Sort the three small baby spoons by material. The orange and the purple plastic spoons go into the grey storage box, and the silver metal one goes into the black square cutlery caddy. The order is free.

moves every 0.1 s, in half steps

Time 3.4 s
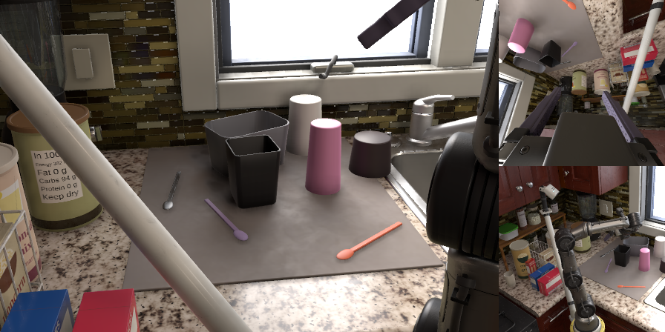C525 R536527395430568525462494408080e541493318

R500500500500500500460
R501514503500500500460
R502538508503500499460
R504560514510496494500
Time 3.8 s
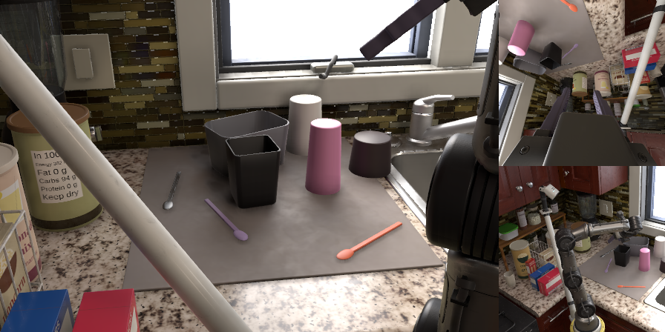C525 R537533396431568526462496408037e542493318

R505578516524490486500
R505584516535486478500
R505580516544484469500
R504570514544486460500
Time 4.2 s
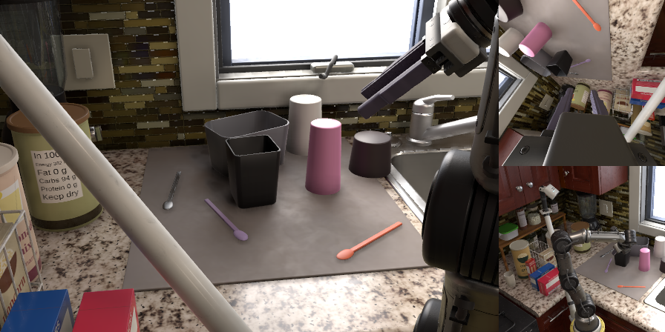C525 R537551400441571538475529408033e540494314

R505562512539488453500
R506558510528490447500
R506554510520492442500
R504548509513492441500
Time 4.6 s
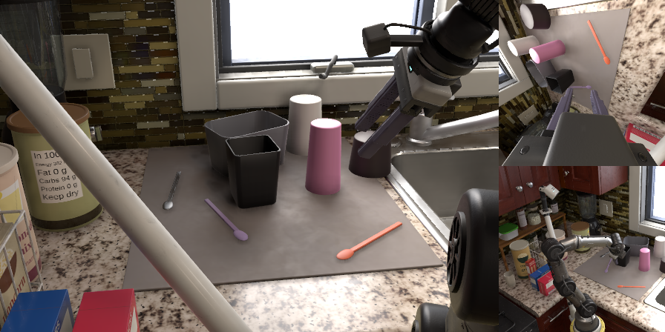C525 R538564402469581549500552414033e541497303

R504540509510494444500
R504536509509494450500
R504536509507492454500
R502536508504492454500
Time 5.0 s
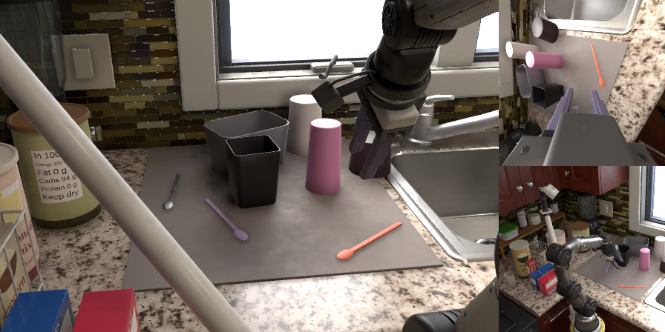C525 R539572404498585553525552418033e552498301

R502538508503494452500
R504540509503494447500
R505544512500492445500e496500580
R504548514486490447500
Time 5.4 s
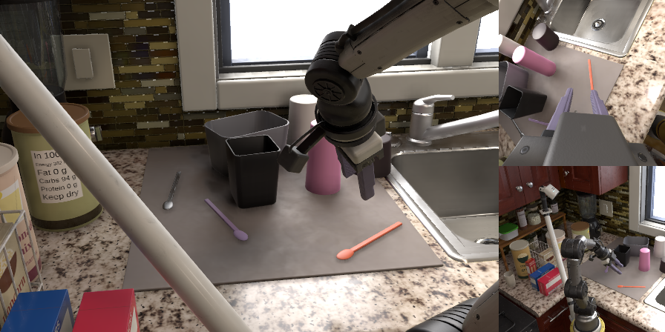C525 R539582406528580553548536420033e556496315

R507556513474488452500
R509570514469484461500
R507576513468484471500
R507566508479490484500
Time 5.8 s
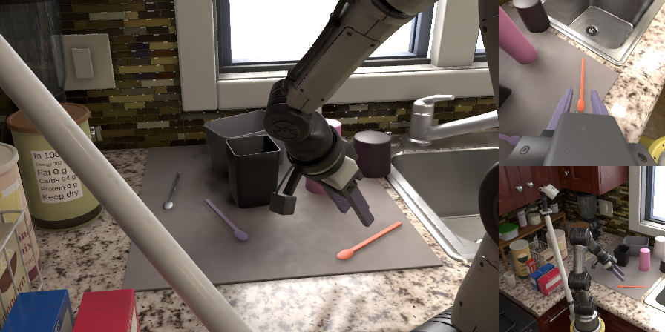C525 R541597409545580539562502422033e543497337

R506548506492496493500
R503524504496498498500
hold
R500500500
hold
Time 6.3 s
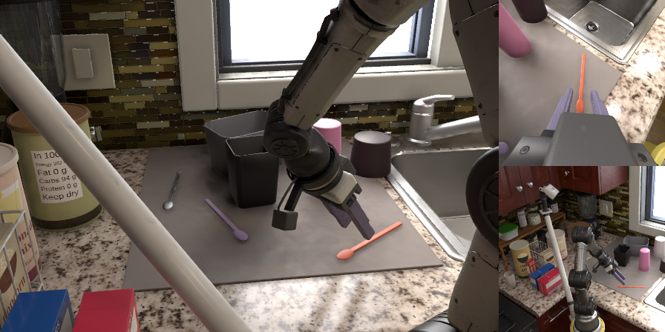C525 R542601410546580537563499423033e539499343

R502502501
R504510505
R508520507
R508530507
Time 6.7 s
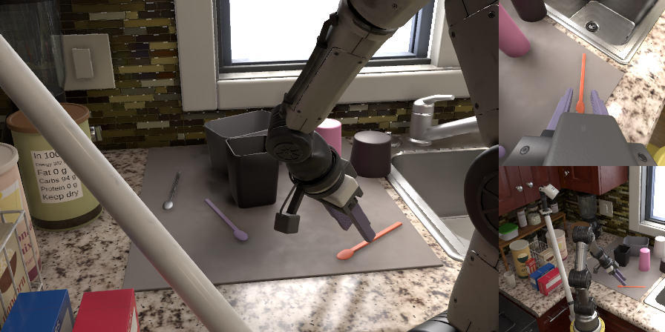C525 R543604410546580537564499423033e539500344

R508532507
R505528503
R502518501
R500508500
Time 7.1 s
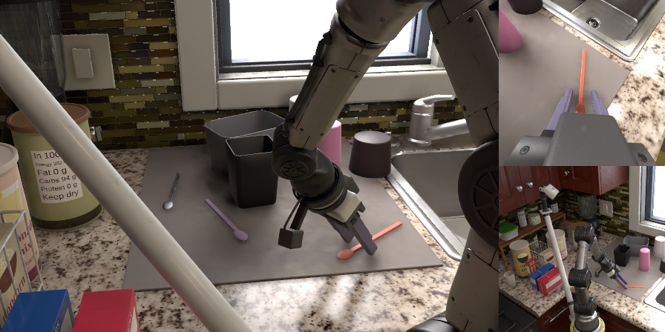C525 R544610411546580537563499423033e537502349

hold
hold
R500502500500500500467
hold
hold
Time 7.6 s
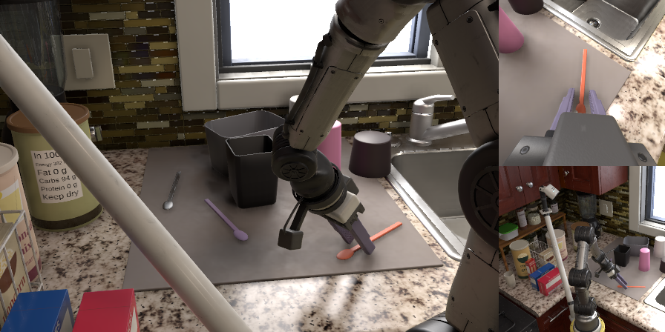C525 R543610411546580538564500423020e537502348

hold
hold
hold
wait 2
R501478498500500500500
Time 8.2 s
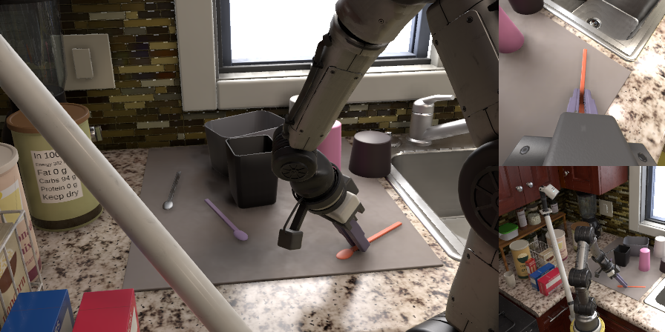C525 R544609411546580538564500423008e537502348

R496450500
R482426508504502505500
R470412513510504507500
R451414524514504512500
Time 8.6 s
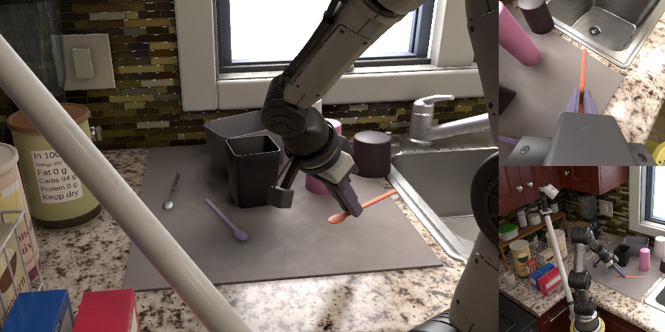C525 R538592413543580541562507422008e541498340

R433428536518506517500
R420444548522506523500
R413458556523506528500
R412468562521506532500
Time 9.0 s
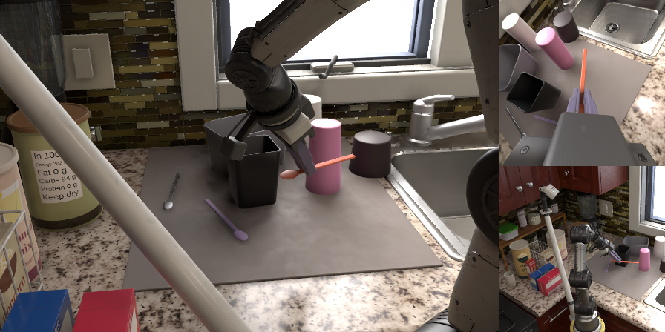C525 R520581424531580552554530422008e540497339

R417470569519506535500
R423470575517504536500
R428472579514504537500
R434472585510506537500
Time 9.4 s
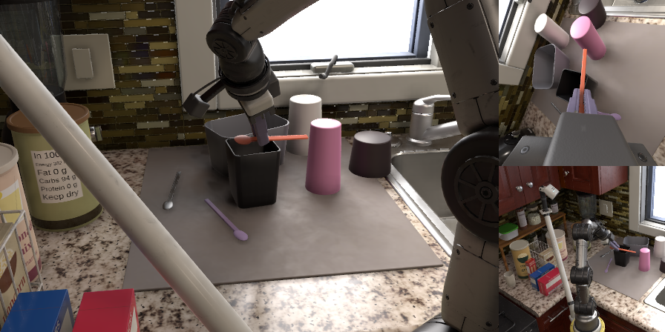C525 R505575439513579560542550424008e536498346

R439470588507506538500
R447470590505504537500
R454472593502504535500
R461474597498506533500
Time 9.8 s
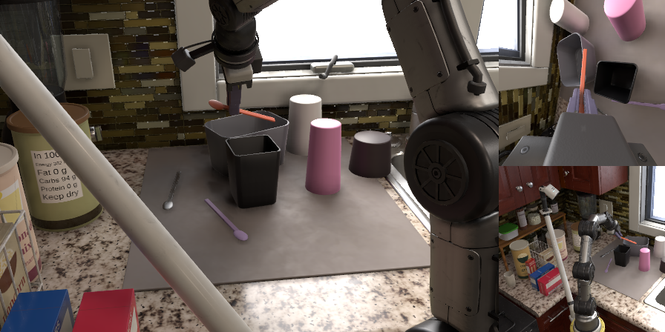C525 R492568462492579561520561424008e531501359

R467474598498506529500
R473476597499506522500
R479484593499504515500
R485498574500502509500
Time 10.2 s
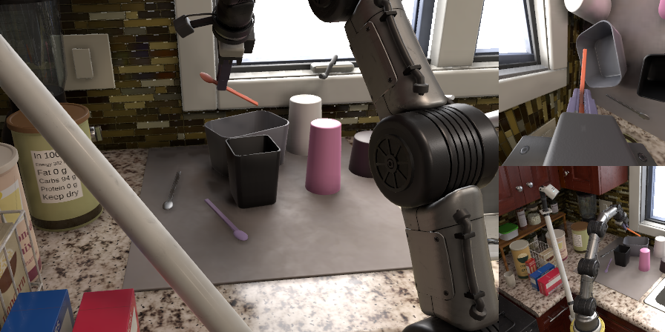C525 R487564483482578560508562422008e527509376

R493508551500500504500
R497506526
hold
hold
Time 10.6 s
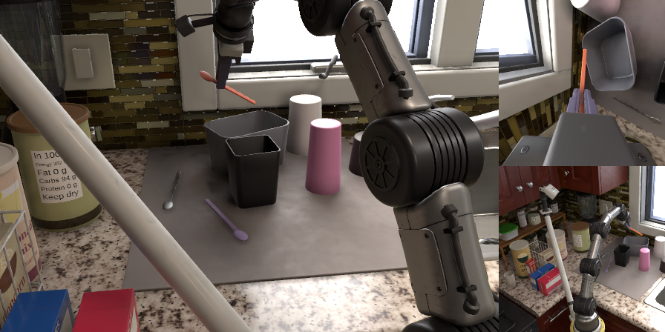C525 R486565488481578560507562422008e526514383

hold
R504514502
R510530507
R515548510
R517562511
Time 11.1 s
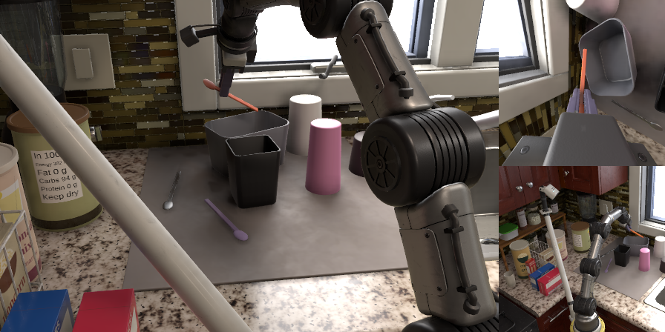C525 R488571489481578560507562422008e526515384

R515574510
R513582509
R508574507
R504562502
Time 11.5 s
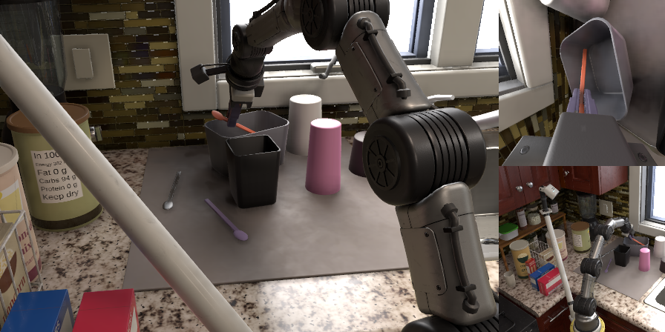C525 R491588491481578560507562422008e527519387

R502544501
R500528500500500500516
R500512500
hold
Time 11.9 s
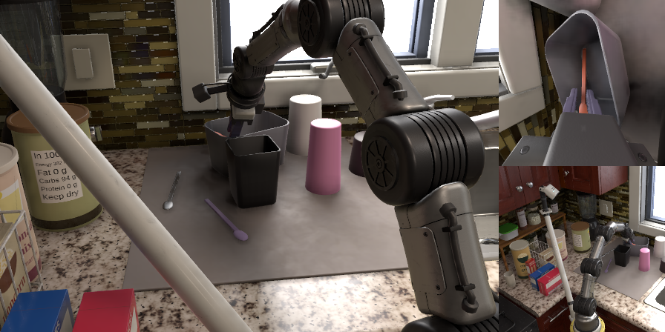C525 R491595491481577560507562422017e526521389

hold
hold
hold
R501480489
R503458477501498498500
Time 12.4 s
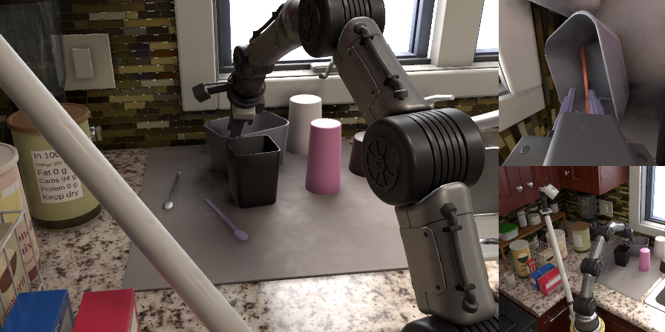C525 R491593490481578560507562422024e526520388

R499438463501488489500
R493432451503476481500
R482442440504464475500
R473460436505456469500
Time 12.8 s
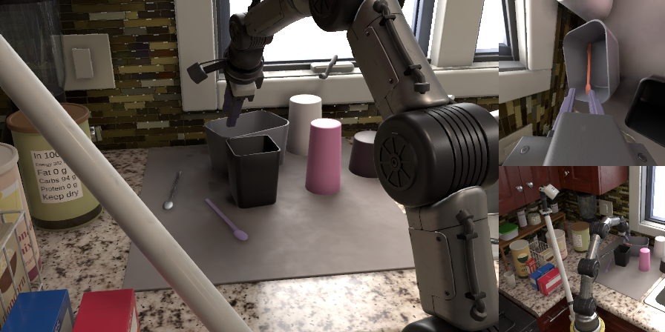C525 R489580480481578559528562427024e528511378

R467478435506452467500
R465490434505450469510
R469496431505452469500
R475500428506452467500
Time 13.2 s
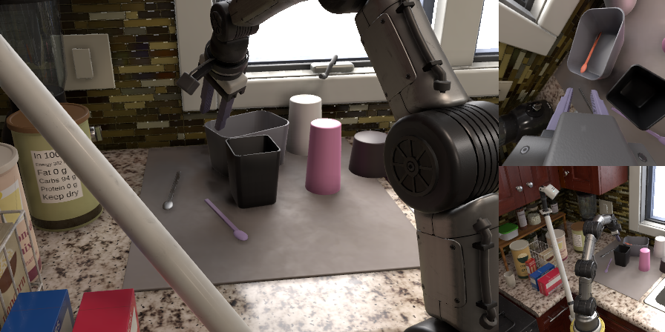C525 R482576465479580556567553448034e528506368

R485504426505450469500
R493506424507450470500
R502510424507450470500
R512516427506450472500
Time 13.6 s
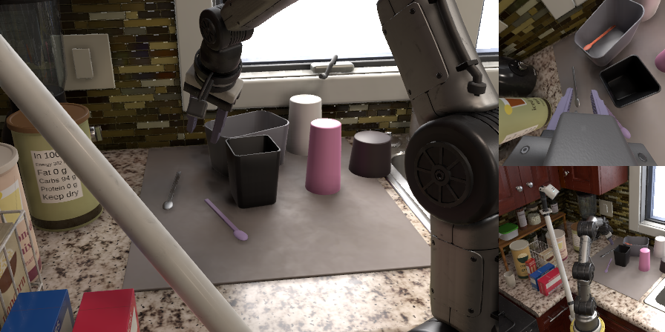C525 R480578448478582552592536482034e530501357

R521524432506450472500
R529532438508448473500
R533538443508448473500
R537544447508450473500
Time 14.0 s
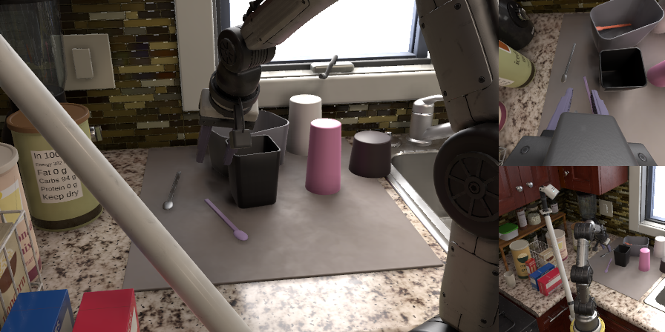C525 R486585434476584548597515521034e536498348

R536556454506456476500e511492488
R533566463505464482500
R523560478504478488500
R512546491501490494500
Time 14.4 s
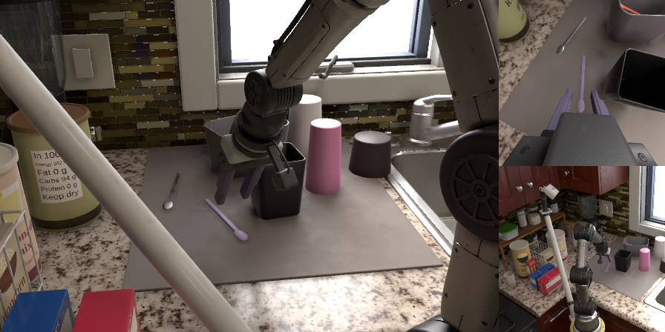C525 R493597426475586546589501546034e537498348

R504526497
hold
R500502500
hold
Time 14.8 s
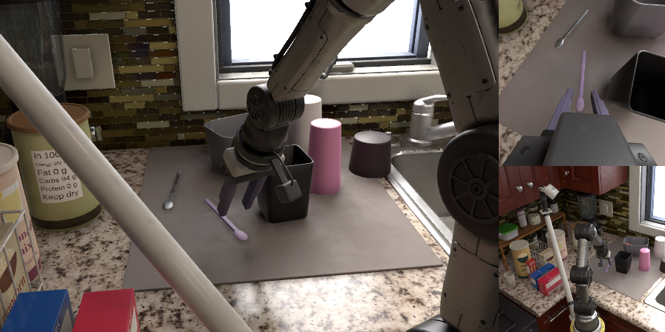C525 R494601425476586545588500548034e536499349

R499502502
R497510505
R495520509
R494530511
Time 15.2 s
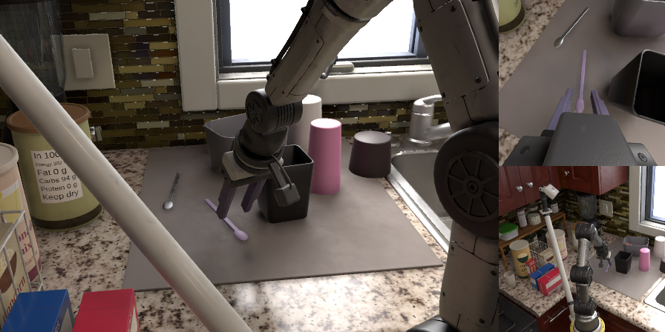C525 R493603426476586545588500548034e535500352

R495536509
R497532505
R499520502
R500510500
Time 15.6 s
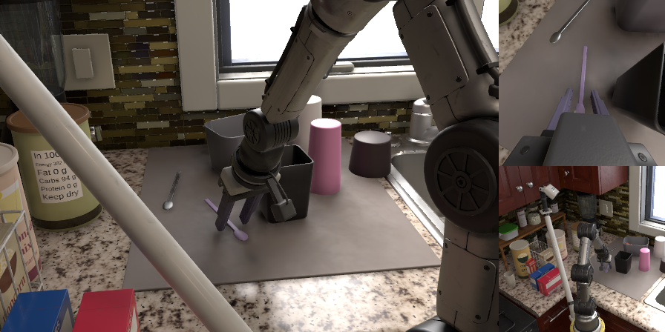C525 R492610428476586545588500548034e532502356

hold
hold
R500502500500500500466
hold
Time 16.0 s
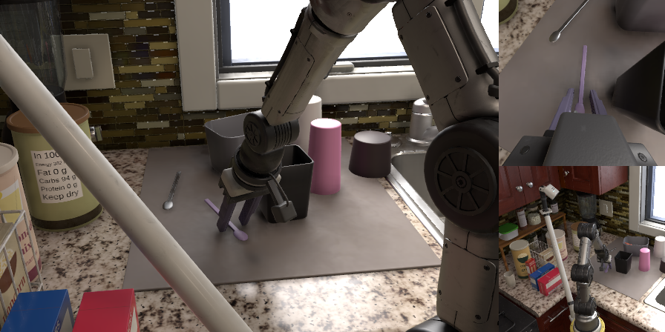C525 R492610428476586545588500548022e532503356

hold
hold
hold
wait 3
R499480502
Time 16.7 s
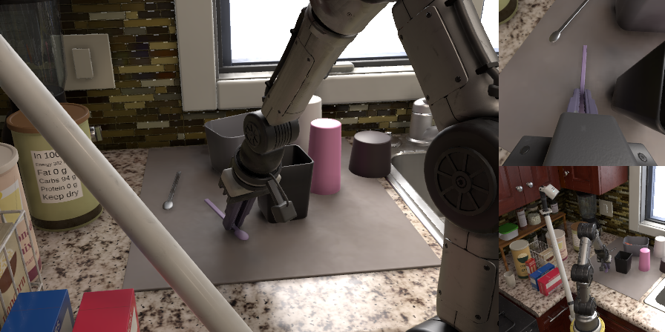C525 R493610428476586545588500548008e532503356

R495456509501498498500
R487438525506486494500
R479432539509474487500
R477438551512464482500
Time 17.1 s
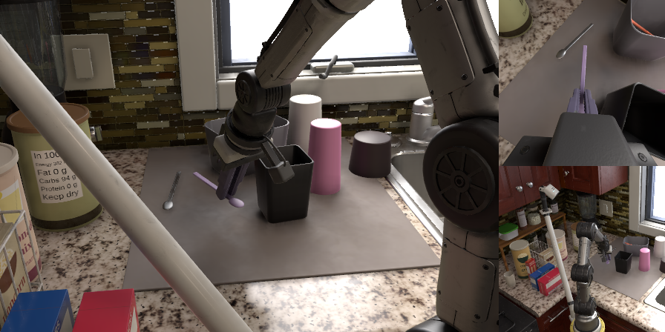C525 R489596434475585546580491559008e534500354

R479450557515456476500
R479460559516454475500
R483464561517452473500
R487466561517450473500
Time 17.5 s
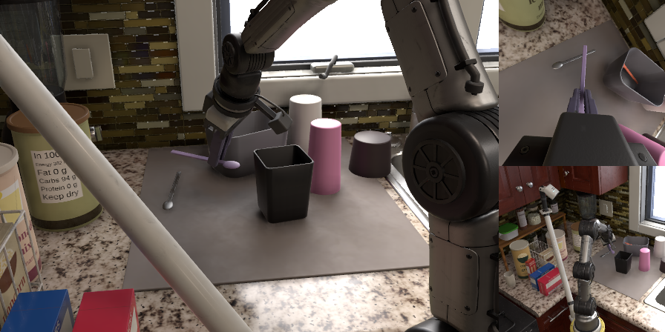C525 R485587447476585547550470581008e531501360

R492466561519450474500
R496466562519452474500
R501464562517452473500
R505464562517452473500
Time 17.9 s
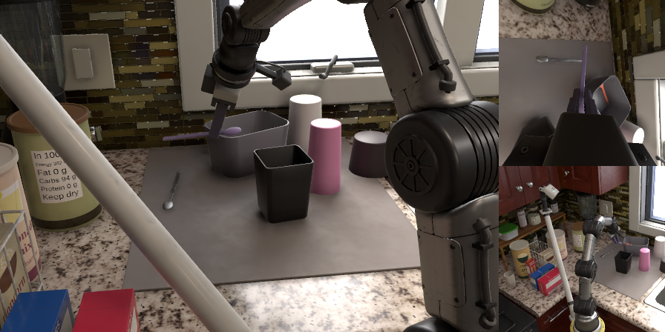C525 R485579461475584548510453587008e530504367

R511464560517452473500
R513464559518450471500
R518466560518452471500
R523466558518452471500
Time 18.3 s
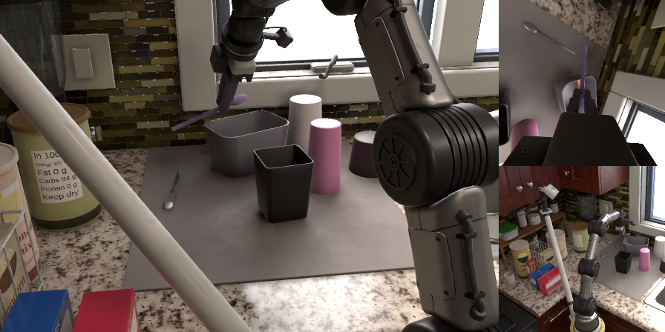C525 R488572475475583550467445576008e530508375

R529466556518452471500
R532466554518452471500
R538466552517454473500
R546466554515460476500
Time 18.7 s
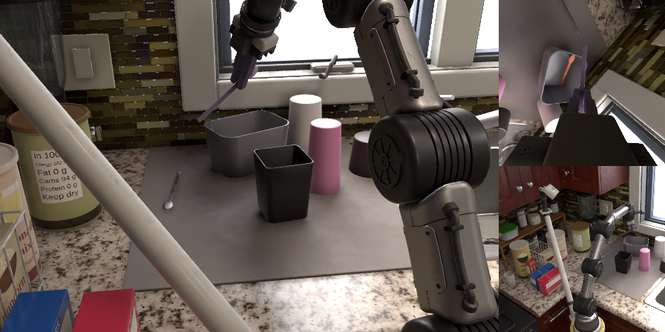C525 R496564487475582551432447551008e532512383

R550470554513468480500
R544486544508480486500
R533500531503490495500
R518504517
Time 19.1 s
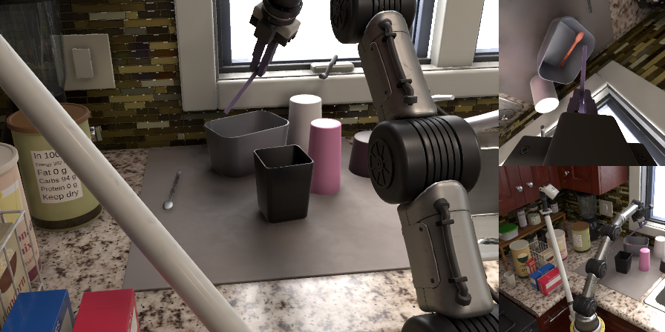C525 R505561495474582552422451539008e535518391

hold
hold
hold
R500514500
R500530500
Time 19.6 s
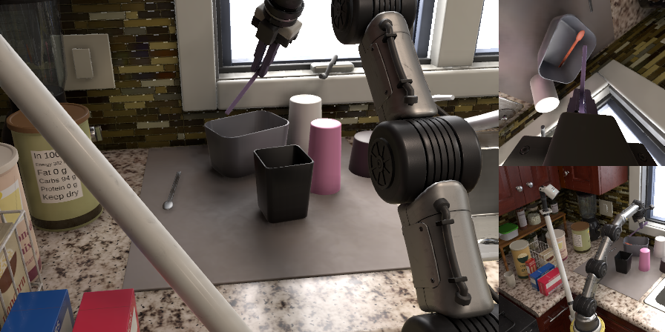C525 R505563495474582552422451539008e535518392

R500550500
R500564500
R500576500
R500580500
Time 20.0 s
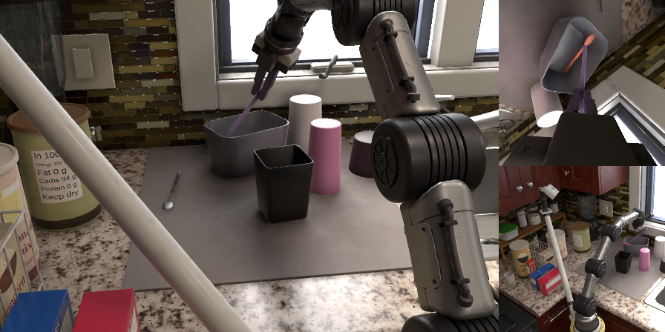C525 R505576495474582552422451539008e535519392

R500574500
R500558500
R500540500
R500526500500500500516
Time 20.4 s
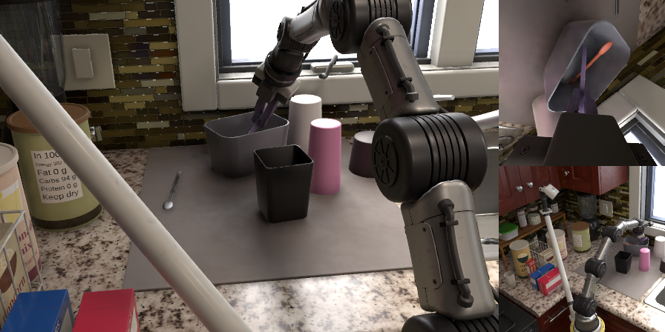C525 R505590495474582552422451539008e535521394

R500512500
hold
hold
hold
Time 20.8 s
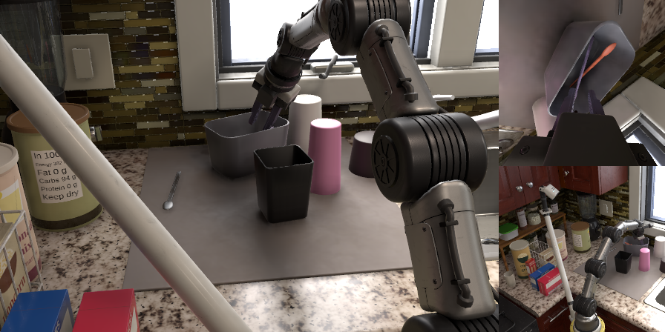C525 R505591495474582552422451539024e535522394

hold
R500480491
R500460479501500498500
R488442467504496493500
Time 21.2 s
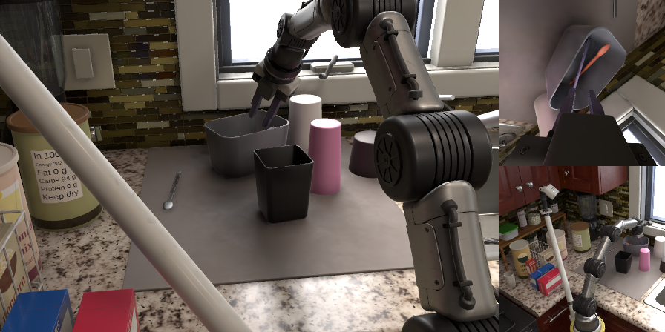C525 R505585492475582552421452538024e535519391

R474440456504492488500
R453448452506490485500
R441464450506486480500
R434478449508484477500
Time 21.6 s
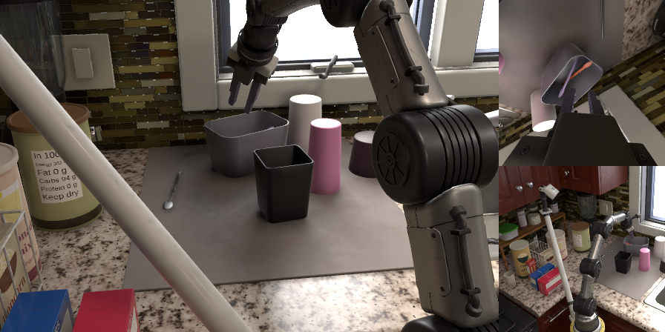C525 R494575482481582554412461528024e531511381

R430488449508486477510
R430500449505486478500
R430510449503486477500
R434524451503486477500
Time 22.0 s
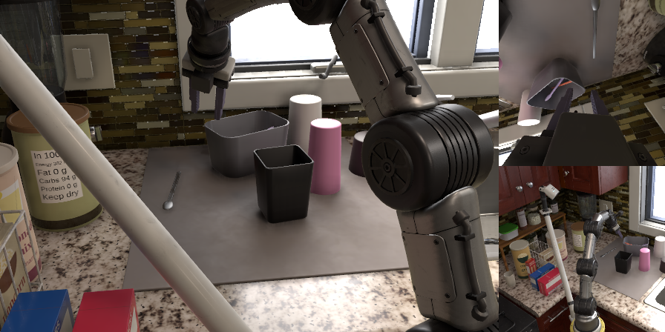C525 R478576470490582556404477517034e522509374

R437536452503484477500
R443550458502484476500
R448562465501486478500
R459572475501488482500
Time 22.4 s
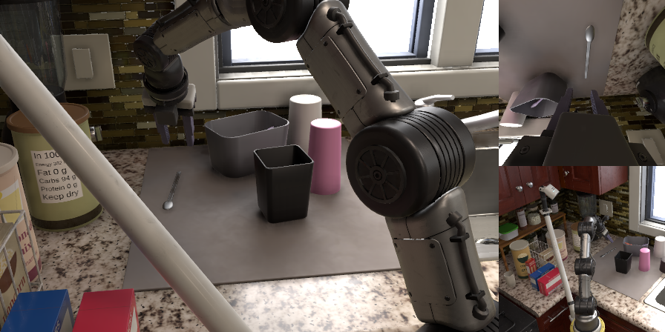C525 R466588462498582557400494506034e513513372

R471576487500490484500
R484566496499494490500
R493548501499496497500
R499526502
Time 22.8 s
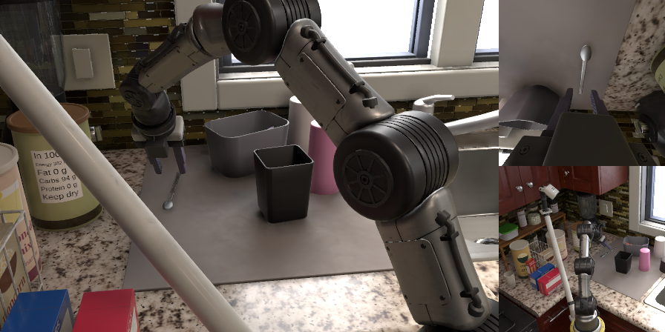C525 R463601461501582557400500501034e507519375

R500508500500500500500
hold
hold
R501510507
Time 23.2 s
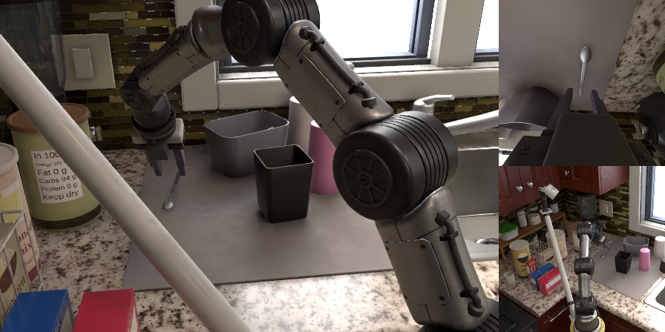C525 R463601461501582557400500501034e507519375

R502522513
R502532513
R500536509
R500532504
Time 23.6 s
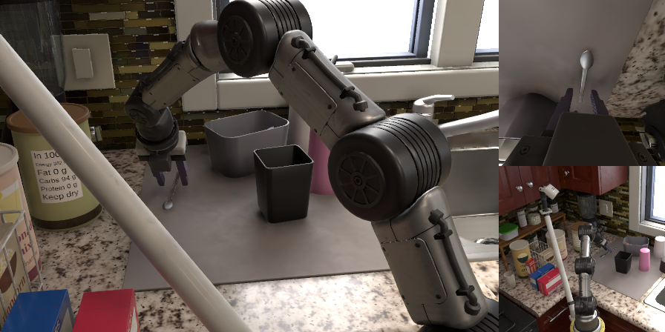C525 R463608463501582557400500502034e505523378

R499520502
R500510500
hold
hold
R500502500500500500466
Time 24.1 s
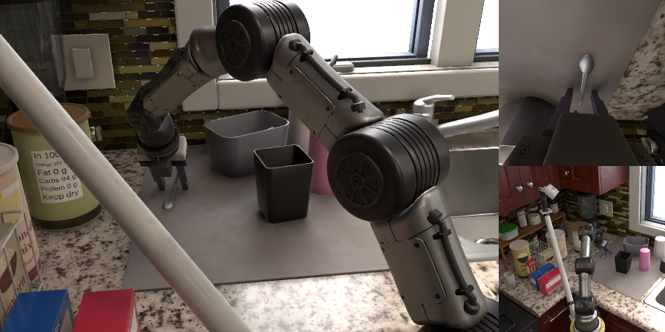C525 R463610463501582557400500501034e505524379

hold
hold
hold
hold
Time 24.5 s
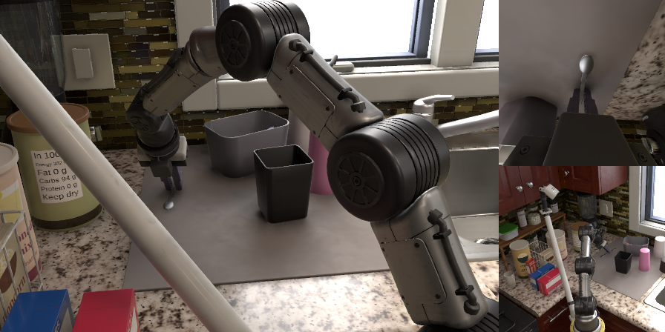C525 R463610463501582557400500502008e505524379

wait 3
R501478498
R504452497500504504500
R508430498499518515500
R514424496498532524500
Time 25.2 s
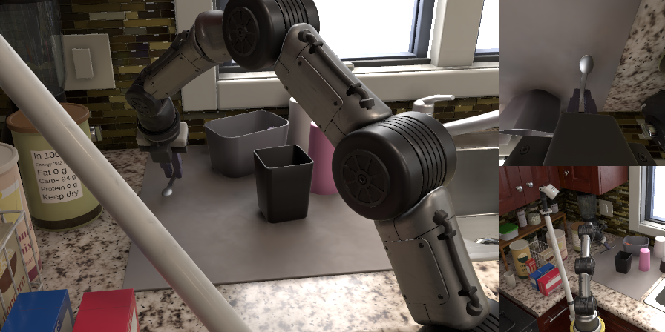C525 R464601463500583556400495508008e507520377

R514428494499544531500
R517440493499550536500
R517446493498550538500
R517448493497550539500
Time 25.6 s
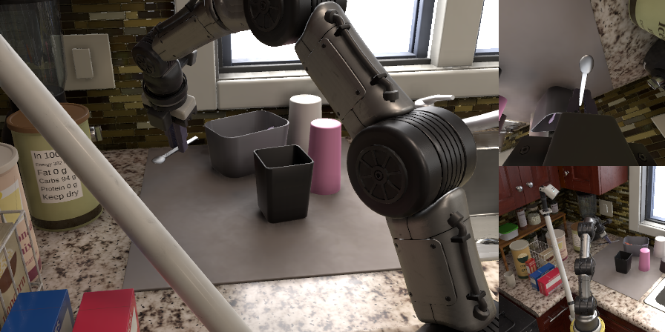C525 R468587461498583556414470542008e513513372

R518450492495552538500
R521452491496552537500
R523452492496552537500
R524454490496552537500
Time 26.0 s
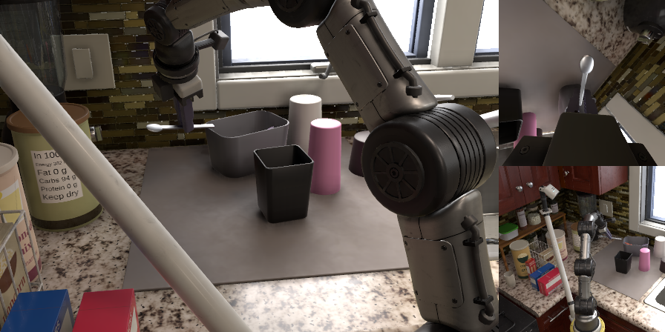C525 R472576459496583555449451571008e518508368

R526456489496550537500
R529458488493550537500
R532460488493552537500
R534464484493552537500
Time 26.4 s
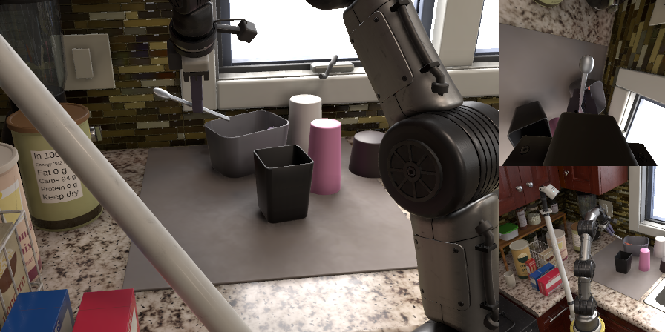C525 R479566457493584554496446584008e524504363

R539470482492552536500
R541472483493552535500
R543478483493552535500
R547484480492552536500
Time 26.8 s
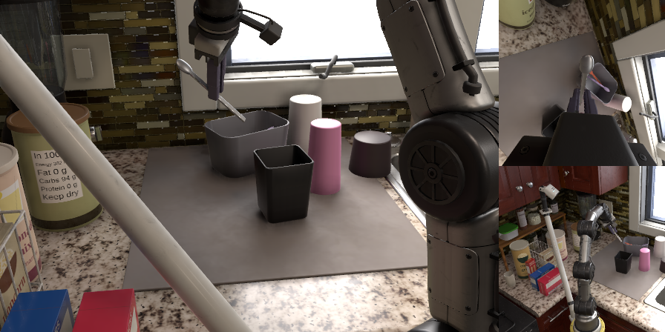C525 R488560453491584553543456579008e531500357

R547490480492552536500
R547494480491552534500
R550498479491552534500
R554500477490552535500
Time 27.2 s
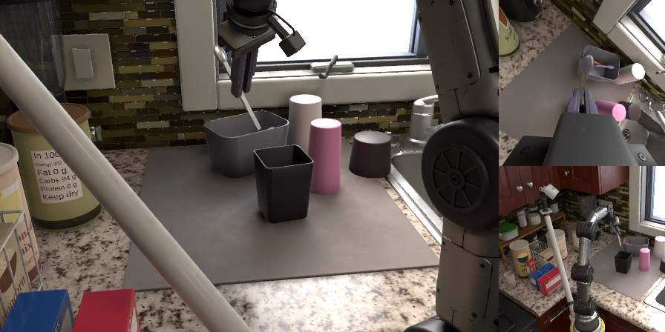C525 R499558448488585552580478555008e538497350

R559502475490548531500
R564506473490542527500
R554516477495528518500
R538522484498514508500
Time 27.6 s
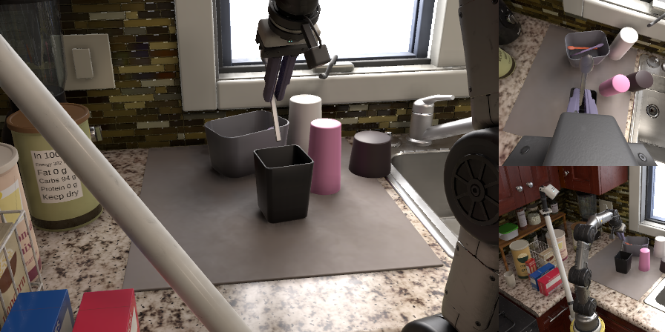C525 R511560443486585550596499528008e543496343

R520516493
hold
hold
hold
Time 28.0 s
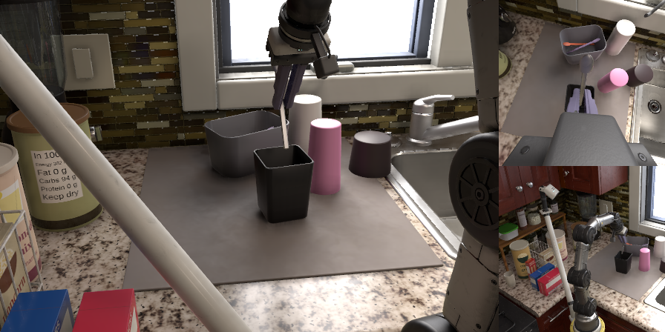C525 R514562442487585550596500526008e544496342

R500514500
R500532500
R500552500
R500566500
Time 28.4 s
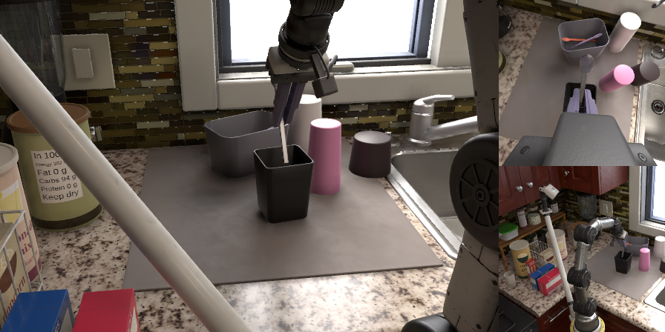C525 R514571442487585550596500526008e544496343

R500580500
R500584500
R500576500
R500562500
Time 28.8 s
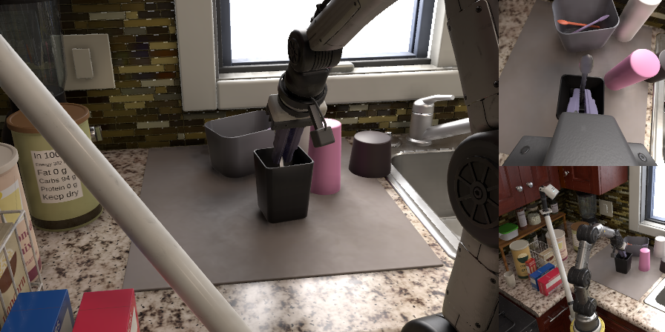C525 R514588442487585550596499527008e542499348

R498544499e493502521
R498528499499500502516
R501514498
hold
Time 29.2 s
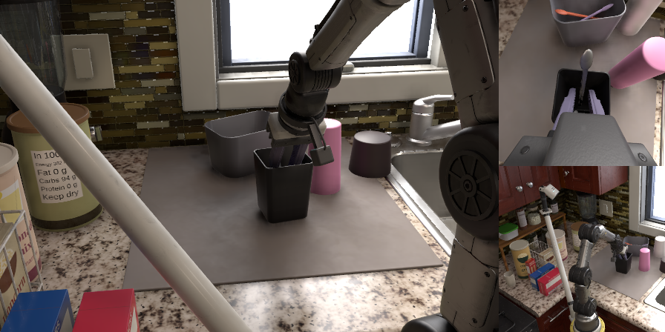C525 R514593441486585550596500527024e541500352

hold
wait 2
R501482494
R502464488
R506446480
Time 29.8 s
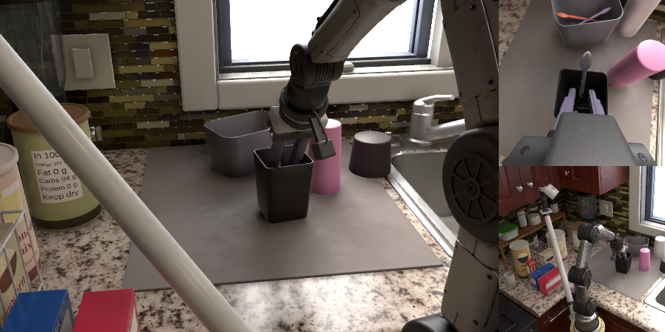C525 R514590440486586550596500527024e542499349

R508430473
R509422466
R509420466500500500540
R511424467500500500540
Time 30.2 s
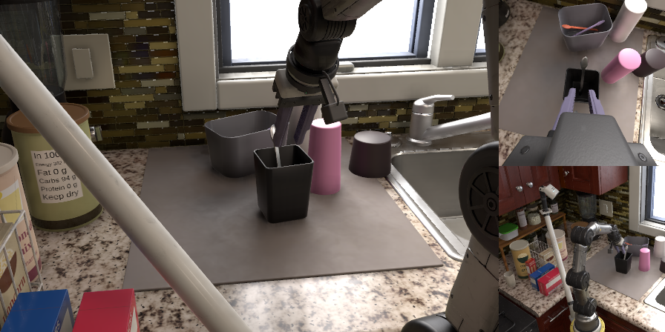C525 R516573433486585550596500527029e546495336

R509430471500500500540
R506446476500500500537
R504462484
R502480492
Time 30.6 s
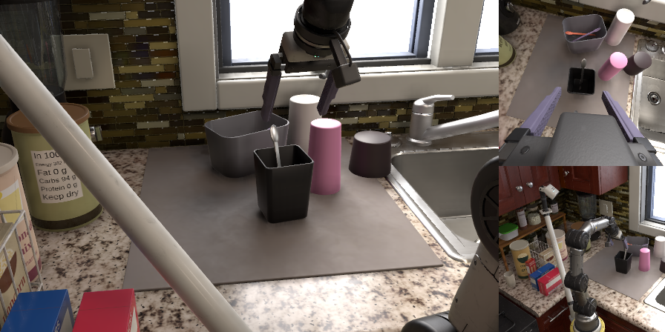C525 R518560428486585550596500527080e548494328

hold
hold
hold
hold
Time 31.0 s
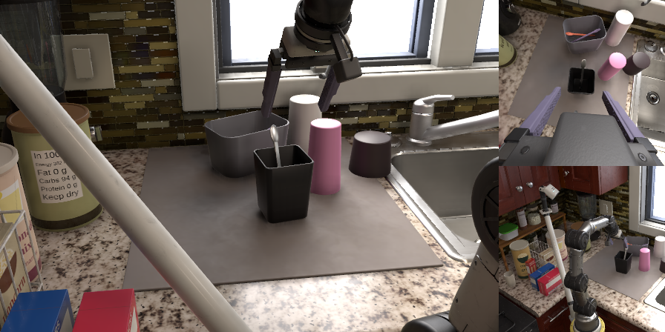C525 R518560427486585550596500527080e549494327

hold
hold
hold
hold
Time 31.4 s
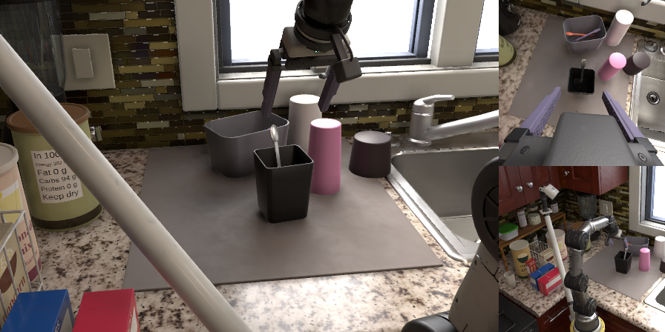C525 R518560428486585550596500527080e549494327

done
